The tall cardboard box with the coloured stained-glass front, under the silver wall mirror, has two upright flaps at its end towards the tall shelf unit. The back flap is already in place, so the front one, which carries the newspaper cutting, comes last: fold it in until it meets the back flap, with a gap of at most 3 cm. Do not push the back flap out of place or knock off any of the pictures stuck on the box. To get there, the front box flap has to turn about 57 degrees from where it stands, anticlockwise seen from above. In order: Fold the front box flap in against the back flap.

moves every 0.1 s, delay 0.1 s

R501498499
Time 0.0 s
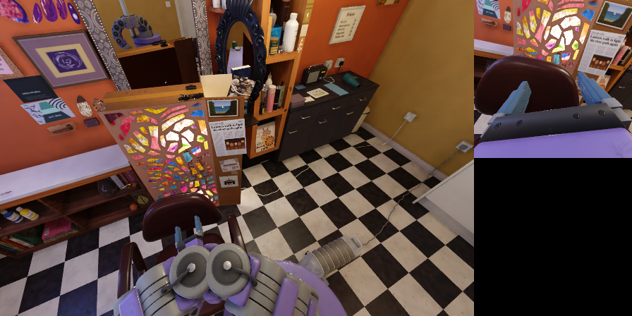C548 R442706334469506595586458531094e444655244 E487548

E490501
E465504
E432508
E406511
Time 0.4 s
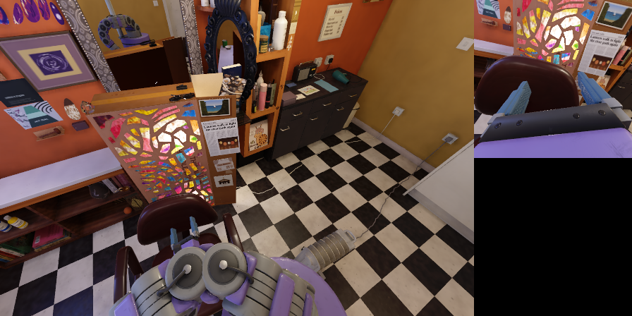C549 R433706329461506592583458538094e443655240 E482548

E397512
E408511
E437507
hold
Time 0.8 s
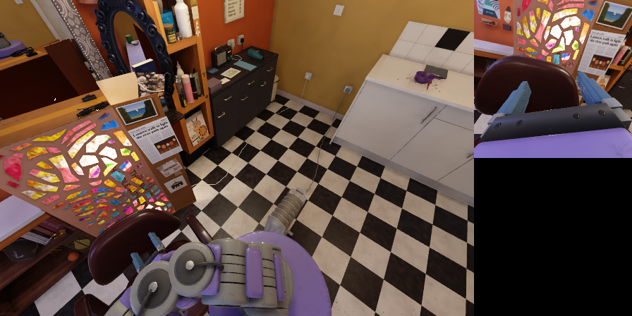C551 R398705295428507569561458568094e443654217 E458551

hold
hold
hold
hold
hold
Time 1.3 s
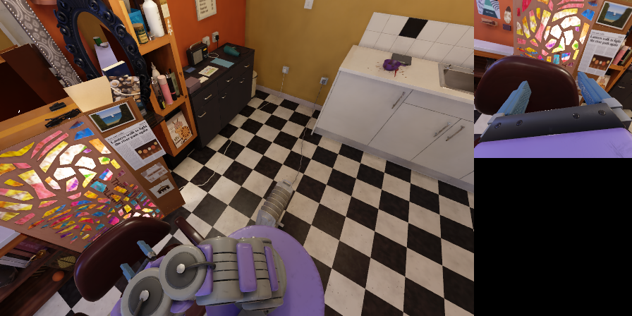C552 R393705287423507563555458572094e444653213 E454552

hold
B498498501
B492495504
B485491507
B479487509
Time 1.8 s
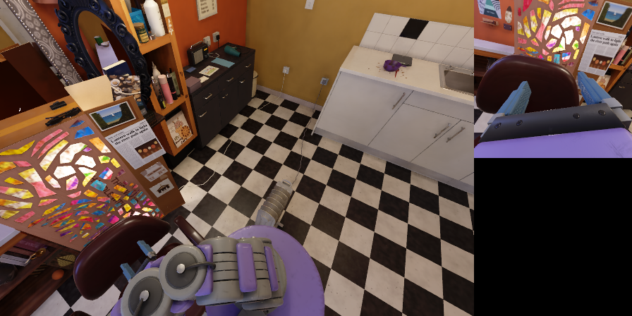C552 R393705288423507563555458572094e444653214 E454552

B473483512
B468479515
B462475517
B457472519
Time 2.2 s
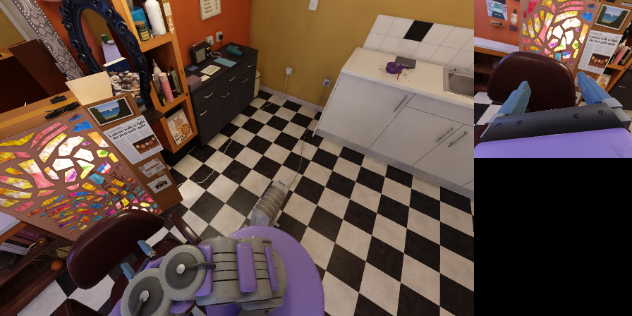C552 R394705288423507563555458572094e443654215 E454552

B453470521
B450467523
R501499500 B446465525
B444463526
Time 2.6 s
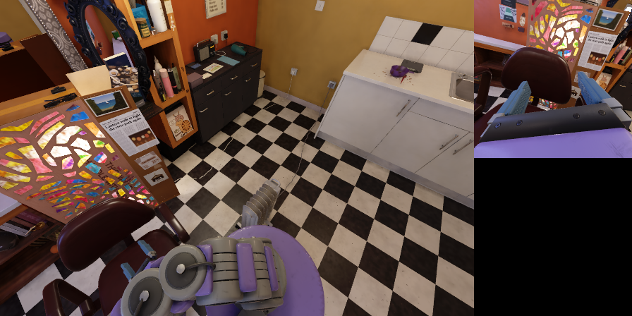C552 R394705288423507563555458572094e441654215 E454552

B442462527
B441461527
B441461527
B441461527
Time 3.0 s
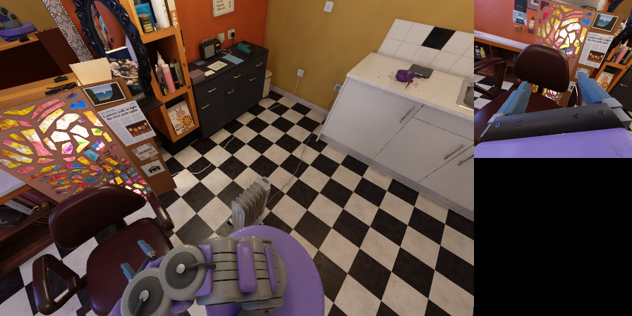C552 R393705288423507563555458572094e440654215 E454552

B442462527
B444463526
B446464525
B449467524
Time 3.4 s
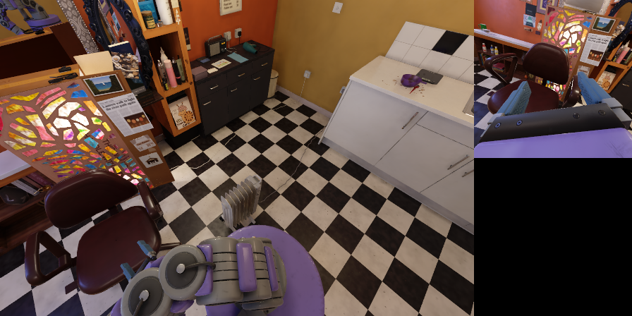C552 R393705288423507563555458572094e440654215 E454552

B453470522
B457472519
B462475517
B468479515
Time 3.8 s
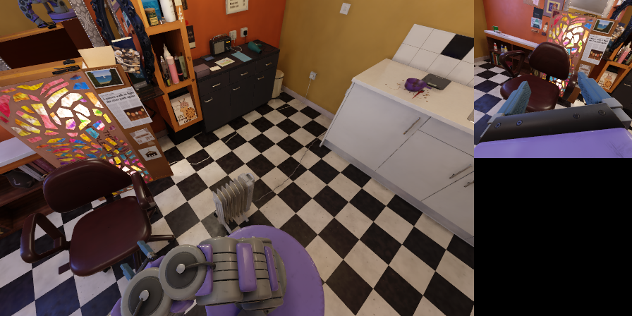C552 R392705287423506563555458572094e440654214 E454552

B474483512
B480487509
B485491507
B492495504
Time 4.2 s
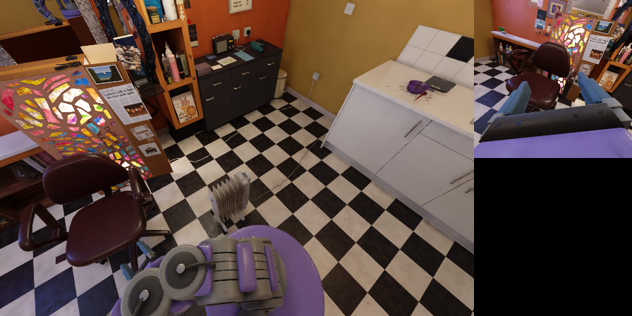C552 R392705287423506563555458572094e441654213 E454552

B498498501
B500497501
B500493501
B501488502
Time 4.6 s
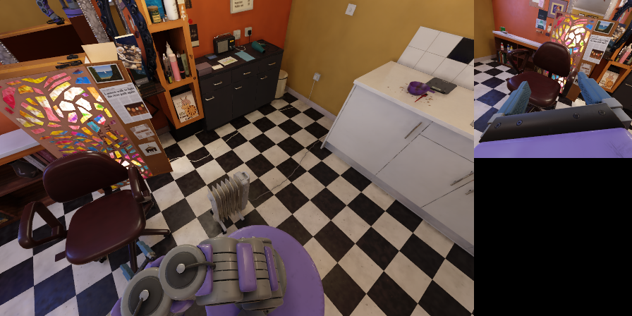C552 R393705287423507563555458572094e443653213 E454552

B501483503
B501479504
B500476505
B500473505
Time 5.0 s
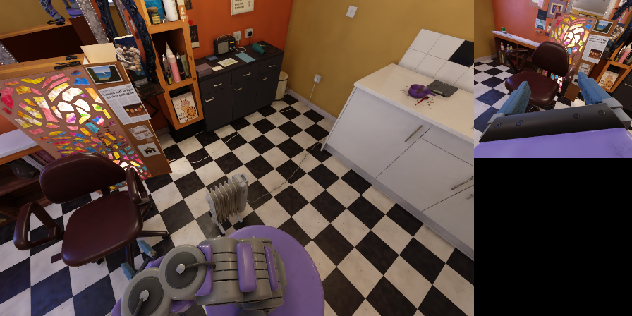C552 R394705288423507563555458572094e444654213 E454552

B501469506
B501465507
B501462507
B501458508
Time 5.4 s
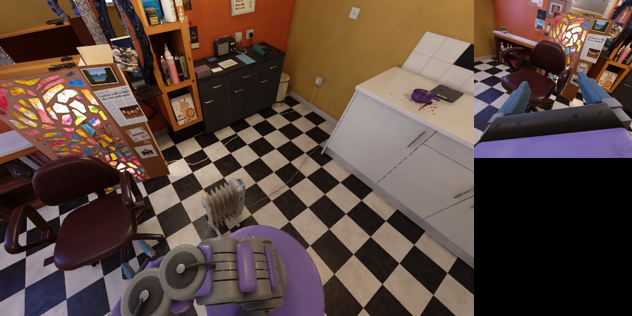C552 R394705288423507563555458572094e444654213 E454552

B501454509
B501451510
B502448510
B502445510
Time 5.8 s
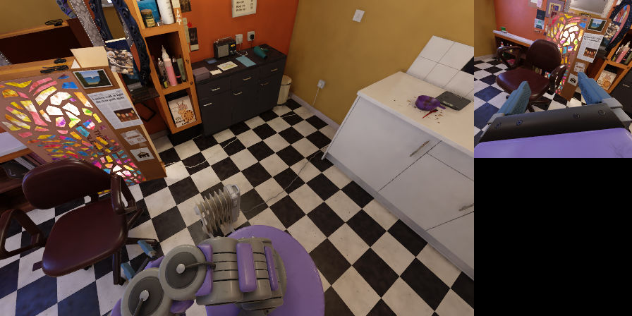C552 R394705288423506563555458572094e443654212 E454552

B502443511
B502440512
B502438512
B501435512
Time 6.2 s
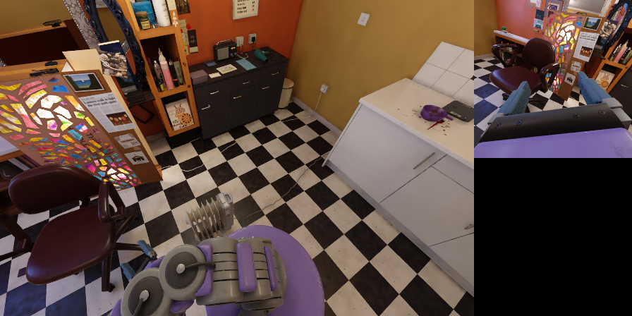C552 R394705288423507563555458572094e442654212 E454552

B502432513
B502431514
B502430514
B502429514
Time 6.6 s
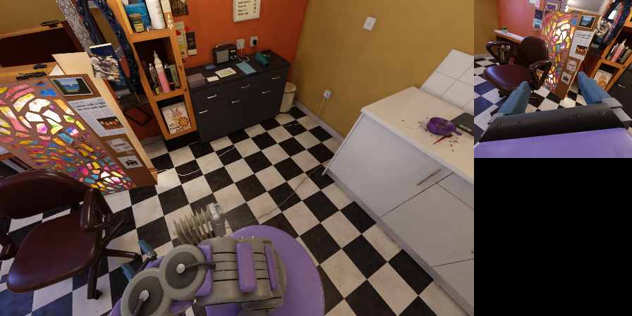C552 R394705288423507563555458572094e442654211 E454552

B502428514
B502426514
B503425514
B503425514
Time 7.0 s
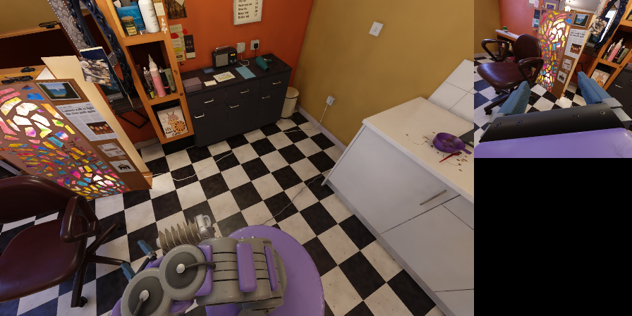C552 R393705288423506563555458572094e441654211 E454552

B502424515
B502425515
B503425515
B503426514
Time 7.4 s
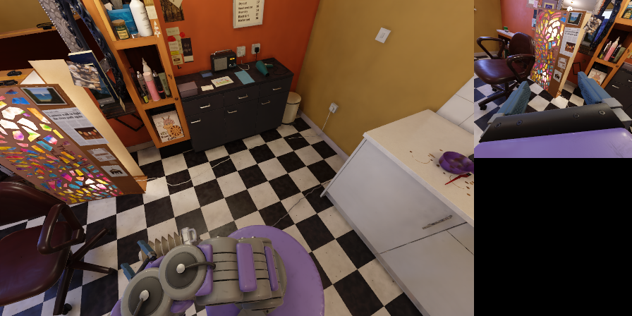C552 R393705288423506563555458572094e441654211 E454552

B502426514
B502427514
B502428514
B502429514
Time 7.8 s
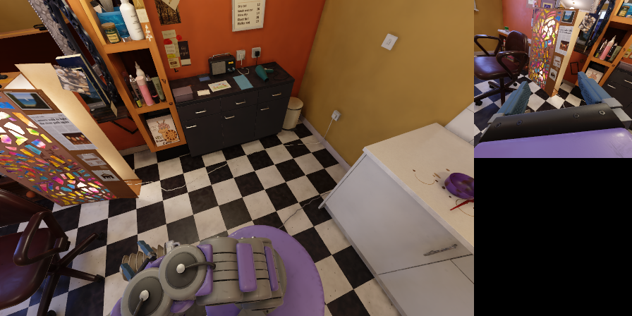C552 R393705288423506563555458572094e441654211 E454552

B502431513
B502433513
B502435513
B502436512
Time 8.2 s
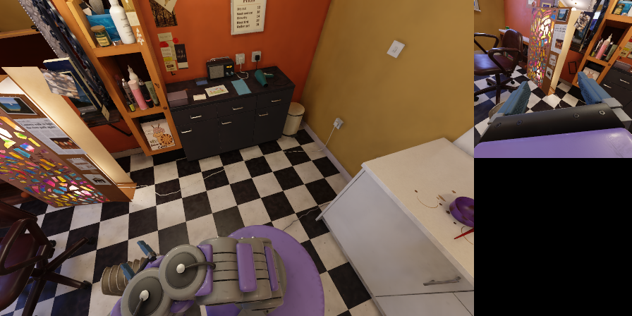C552 R393705287423507563555458572094e441654211 E454552

B502439511
B502441512
B502444511
B501447510
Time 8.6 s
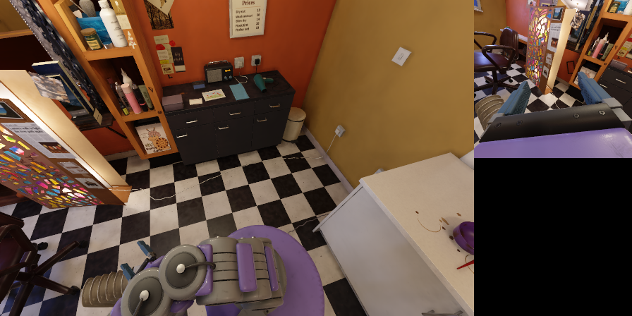C552 R393705287423507563555458572094e441654211 E454552

B501450510
B501453509
B501457508
B501460508
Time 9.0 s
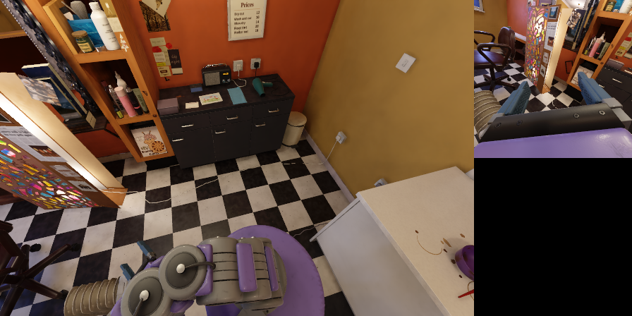C552 R392705287423507563555458572094e441654211 E454552

B501463507
B501467506
B501471506
B501475505
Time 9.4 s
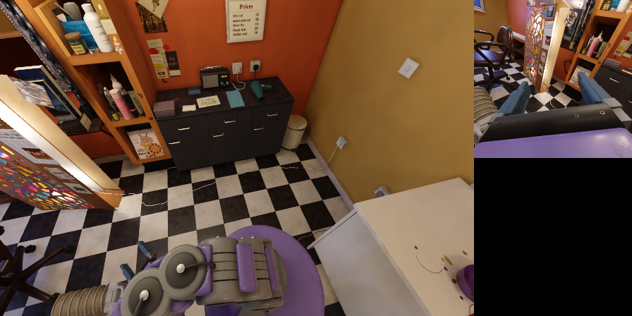C552 R392705287423507563555458572094e441654211 E454552

B500479504
B500483503
B500487503
B500491502
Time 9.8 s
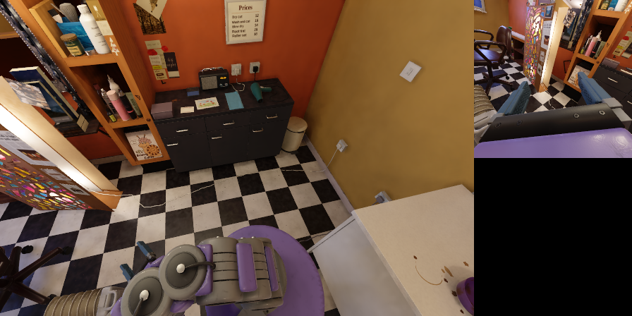C552 R392705287423507563555458572094e442653212 E454552

B500495501
B501498501
B505499502
B511499503
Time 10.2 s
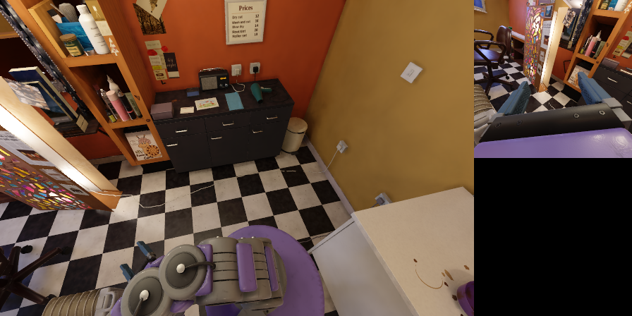C552 R392705287423506563555458572094e443653212 E454552

B516498506
B522496509
B527495511
B532495512
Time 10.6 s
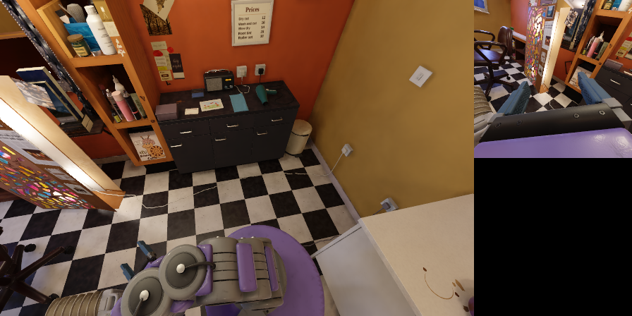C552 R393705288423506563555458572094e444653213 E454552

B538494514
B543493516
B547493518
B551492520
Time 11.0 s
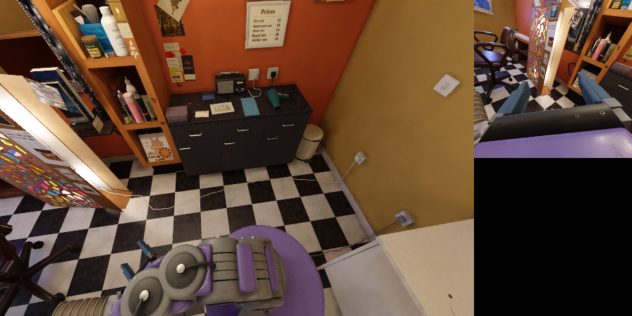C552 R393705288423506563555458572094e445654212 E454552

B555491521
B559491522
B563491524
B565490525
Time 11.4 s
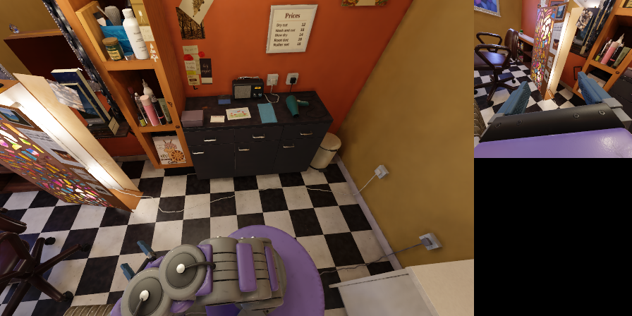C552 R393705287423507563555458572094e445654211 E454552

B568490526
B569490527
B570489527
B572489528
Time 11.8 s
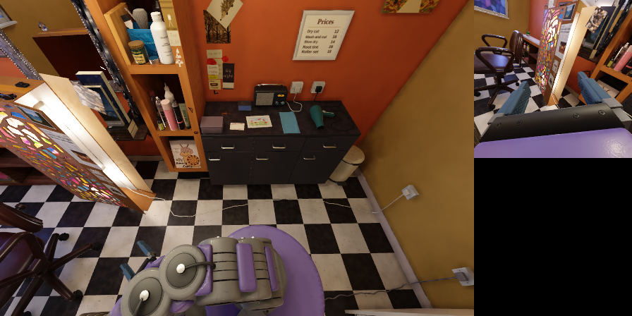C552 R393705287423507563555458572094e445654210 E454552

B573489528
B572489527
B573489527
B572490528
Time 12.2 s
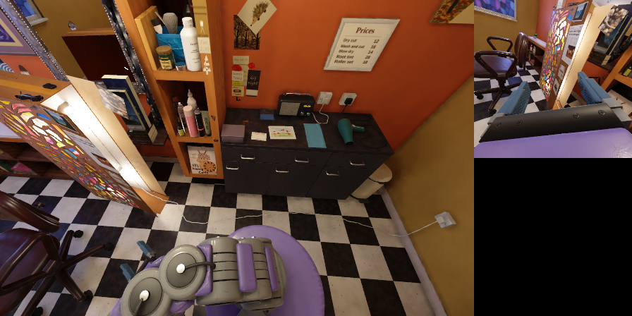C552 R392705287423506563555458572094e445654210 E454552

B570490527
B568490526
B566490525
B564490525
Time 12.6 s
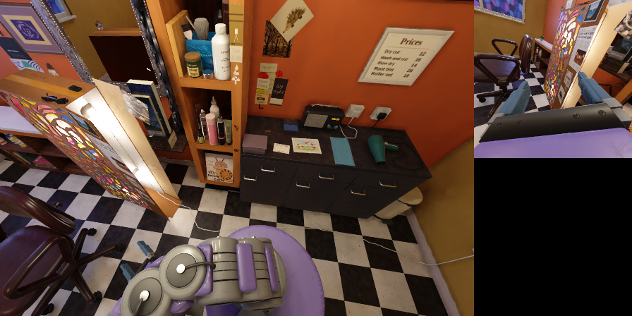C552 R392705287423507563555458572094e445654210 E454552

B560491523
B557491522
B553492520
B550492519
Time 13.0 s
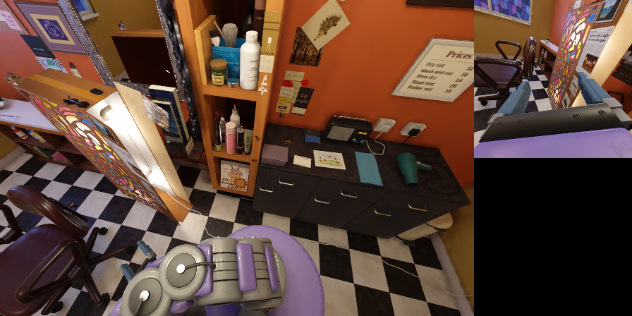C552 R393705287423507563555458572094e445653211 E454552

B545493517
B540493515
B535494514
B530495512
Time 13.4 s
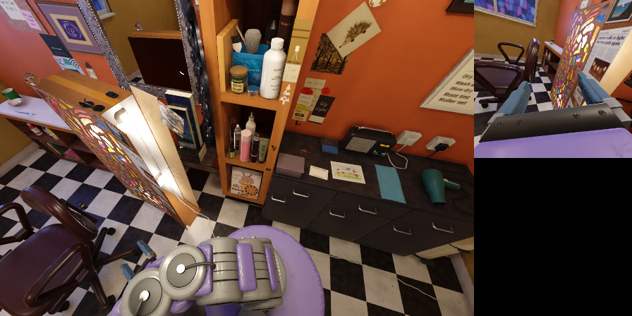C552 R393705287423507563555458572094e445653211 E454552

B524496509
B519497507
B513498505
B507499503
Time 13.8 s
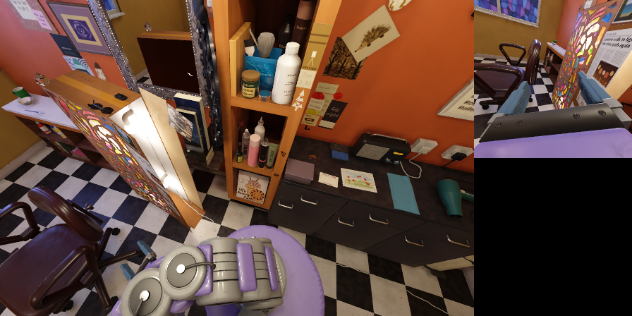C552 R393705287423507563555458572094e444654212 E454552

hold
hold
hold
hold
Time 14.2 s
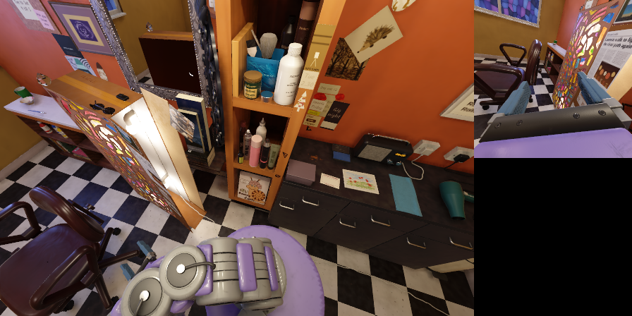C552 R393705287423507563555458572094e443654213 E454552

R502492505495502508460e491501502
R503486511490504517460e486502505
R503482515487506522460
R504479517485508524460
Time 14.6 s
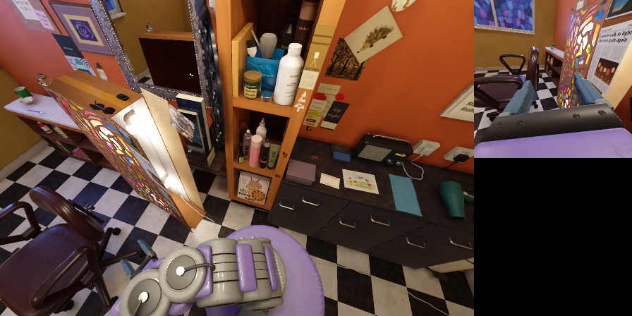C552 R393702290425501566564475573075e441654214 E454552

R505479517484509525460
R505480518484509525460
R505481518483510523460
R505480518483511522460
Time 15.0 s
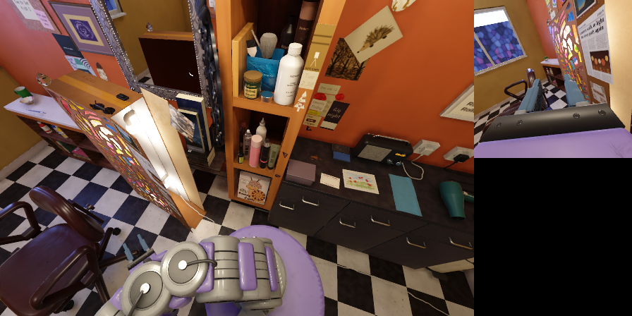C552 R395693298435493576574519565039e437651216 E454552

R505481517484511522465
R505482517484511521500
R506482517483512519500
R506483517483513518500
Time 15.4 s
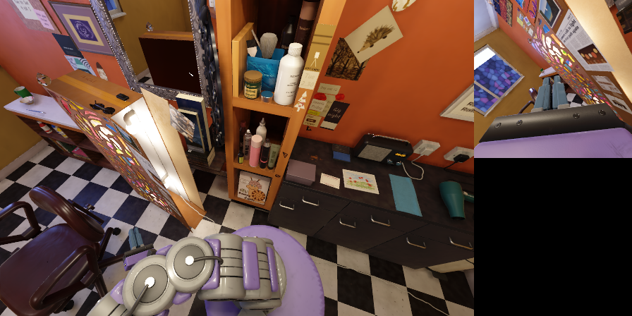C552 R396686306451495587571557542003e432641218 E454552

R505484516484512517500
R505484515484512517500
R505484515484513516500
R504484515485514516500
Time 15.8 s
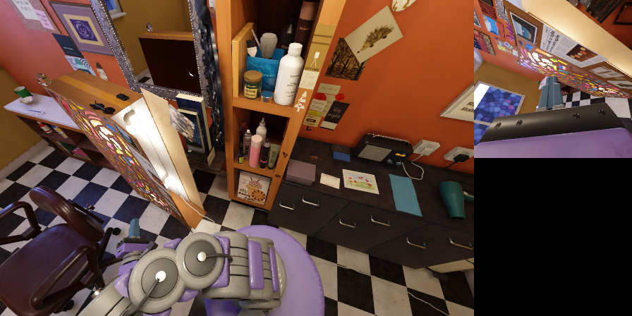C552 R398679313468508595558581512000e428627221 E454552

R505485515485514515500
R505485514485514514500
R506485514485514514500
R504485515486514514500
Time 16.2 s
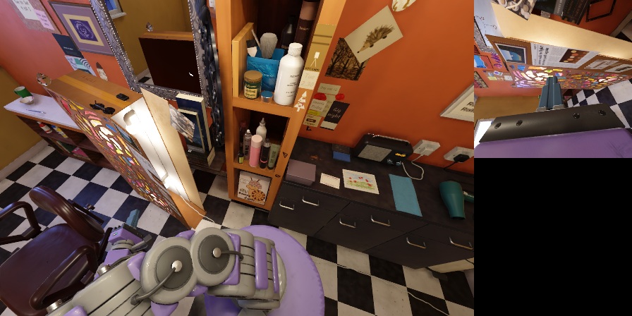C552 R400673319486525596537591482000e423609230 E454552

R505484515486515514500
R505484514486515514500
R505485514487515513500
R504484514487516513500e498460544
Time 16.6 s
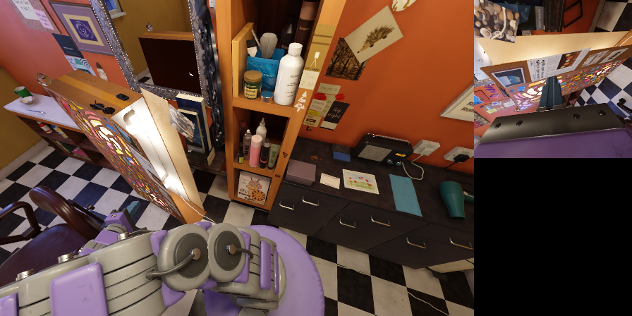C552 R402668325500543590511590457000e420591243 E454552

R503484514487517514500e501461545
R504483514488518514500e504464545
R505483514488518513500
R505483514489518513500
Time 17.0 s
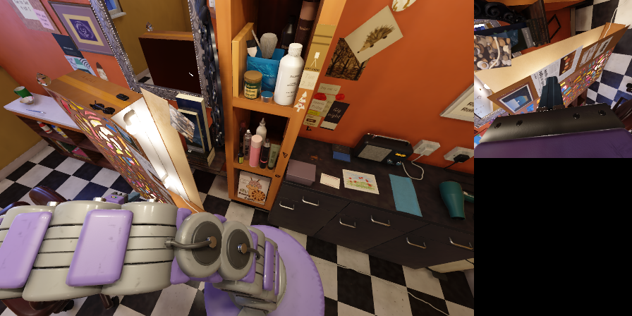C552 R403661331512561578480579442000e421573262 E454552

R503483515489519514500
R503482514490519515500
R504481515491520515500
R503480516491521516500
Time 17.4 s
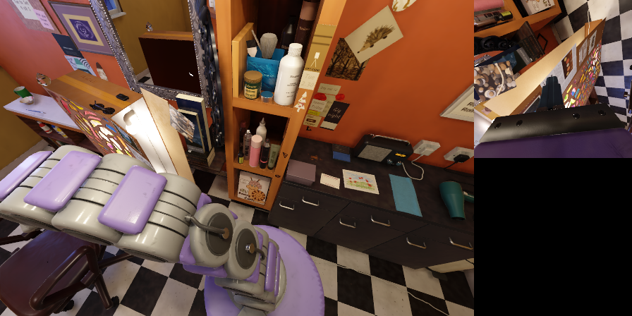C552 R404655337517576562447561441000e427561280 E454552

R503481516491522517500
R503480517492523517500
R502478518494524518500
R502477519496525519500
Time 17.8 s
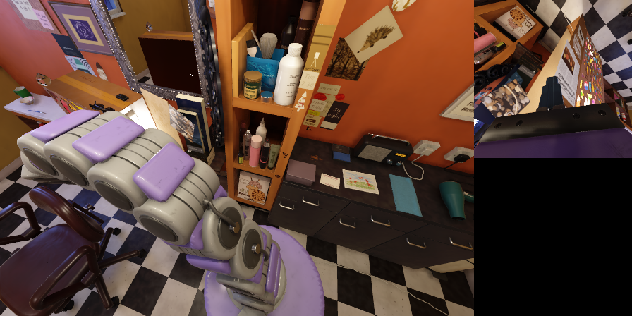C552 R404646344515588546417536458000e435553296 E454552

R502476519497525520500
R501476519498524520500
R501481516500520516500e518492513
R501486512501514512500
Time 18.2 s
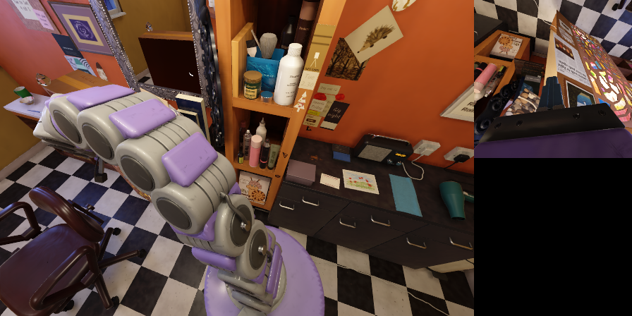C552 R404637352504592538401508492000e445546305 E454552

R501492506501507507500
R501496502
hold
hold
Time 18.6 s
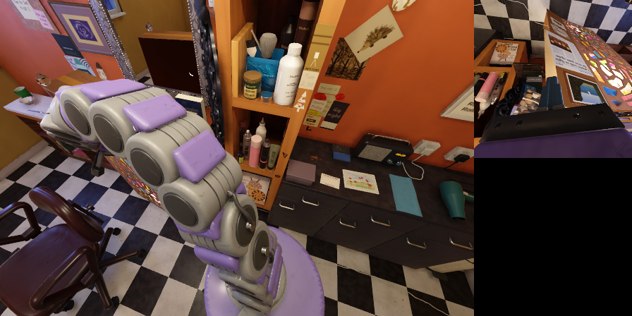C552 R403635354500592539400500501000e449545307 E454552

hold
hold
R502497500
R503497500
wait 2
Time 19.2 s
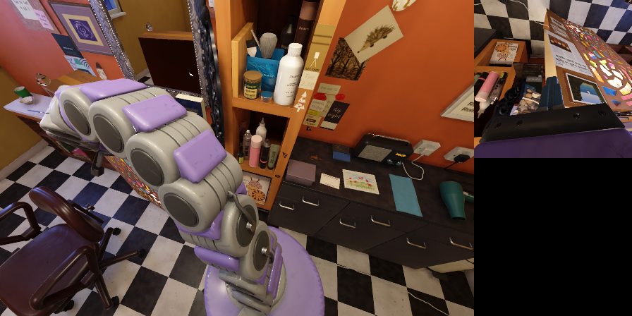C552 R404634354500592539400500501000e449544307 E454552

hold
R492500513
R484501525500499500500
R486503527
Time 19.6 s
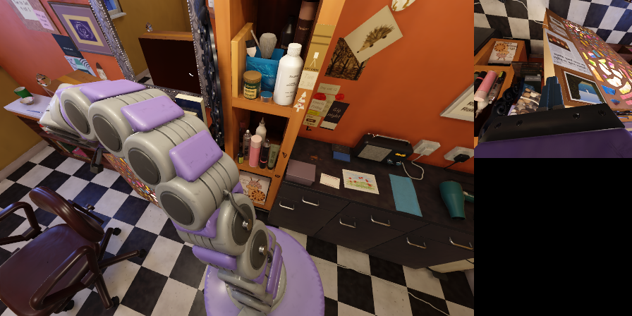C552 R401634358500592539400500501000e447545308 E454552

R494502523
R501499519
R506500518
R511500518501498500500
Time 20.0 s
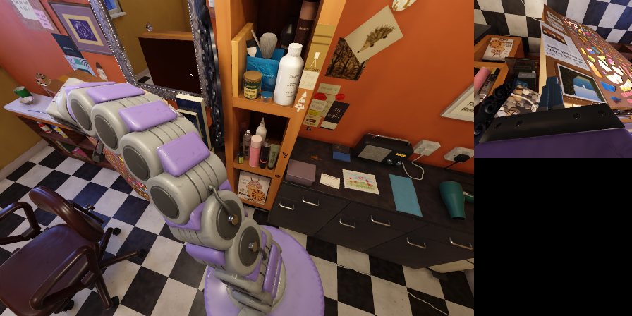C552 R398635368500592539400500500000e443550314 E454552

R515499520502497500500
R518499524503497500500
R518499528503496500500
R516499531502496500500
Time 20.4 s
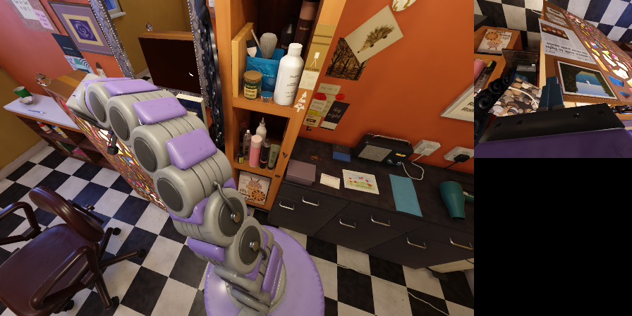C552 R404636377499591541400500496000e448551319 E454552

R515498534503496500500
R513499535503496501500
R511499535503496501500
R507499535503496500500
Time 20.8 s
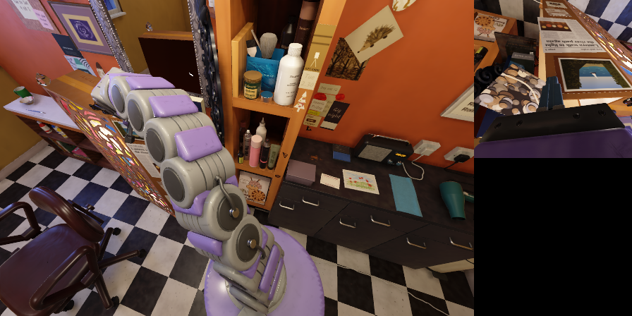C552 R409636392495590544401500490000e452553327 E454552

R503498534503496500500
R501498532503496501500
R499499528503496501500
R497498524503497501500
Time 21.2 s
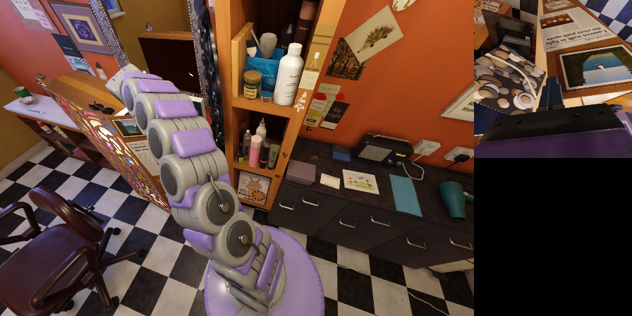C552 R410636407492588546401500484000e452559335 E454552

R497498518503497500500
R497498514
R497499509502498501500
R499499504
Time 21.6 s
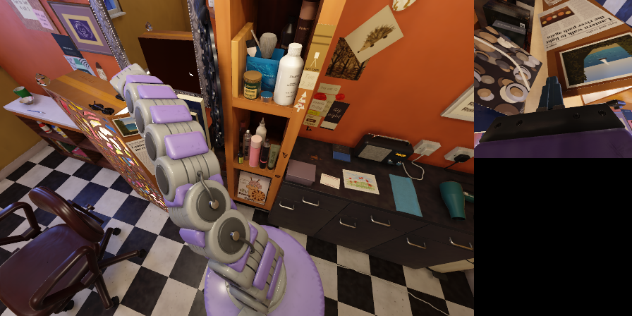C552 R408636415490587548402500480000e449563338 E454552

R501497501
hold
hold
hold
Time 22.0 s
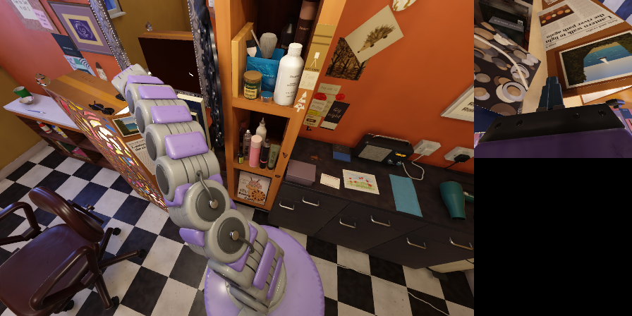C552 R408636416489587549402500479000e449564339 E454552

hold
R501499498
hold
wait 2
R503497487
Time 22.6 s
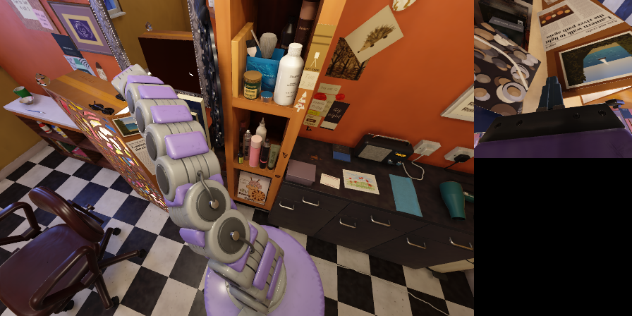C552 R408636415489587549402500479000e450564339 E454552

R506495474500500500519
R510493464
R512494458499501500540
R512494452498500500540
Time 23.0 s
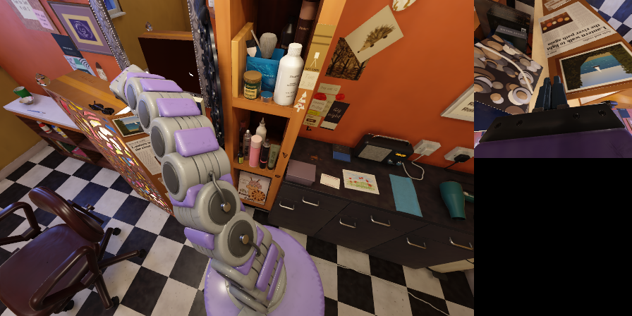C552 R410635406489586550402500479011e455557334 E454552

R512492450498500500540e518480476
R512493454498500499540
R511495460498500499540
R509496471499500499540
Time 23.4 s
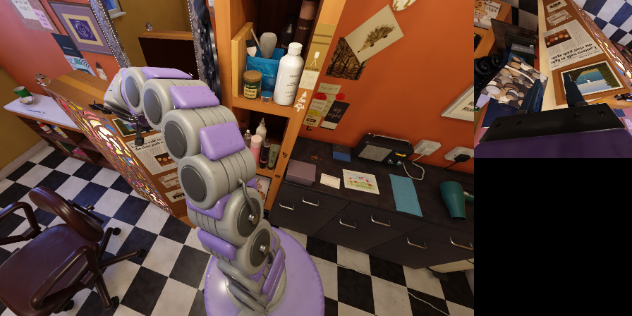C552 R414632386489586550402500479047e462547323 E454552

R507497479499500500538
R503498490
hold
R501499499
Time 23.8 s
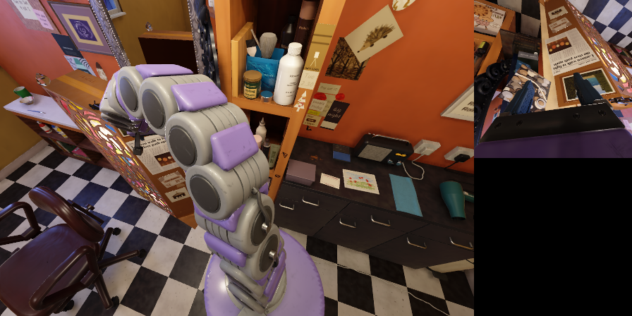C552 R417631377489586550402500479083e465543317 E454552

hold
hold
hold
hold
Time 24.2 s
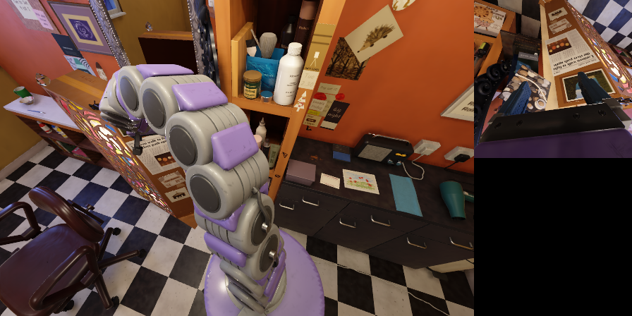C552 R417631377489587549402500479094e465543317 E454552

hold
hold
hold
hold
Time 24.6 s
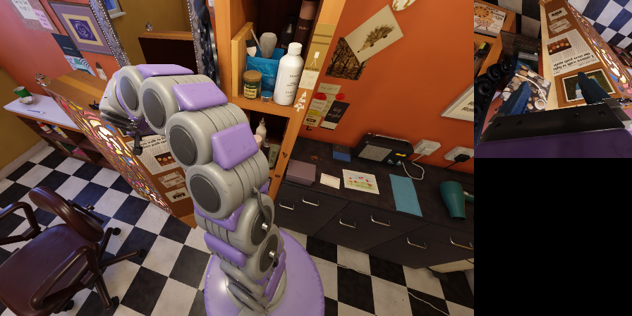C552 R417631377489587549402500479094e465543317 E454552

hold
hold
hold
hold
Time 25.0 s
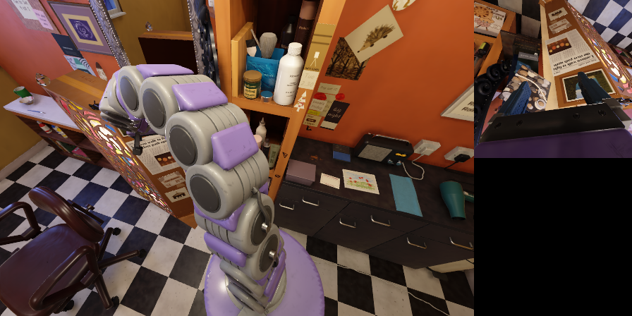C552 R417631377489587549402500479094e465543317 E454552

done
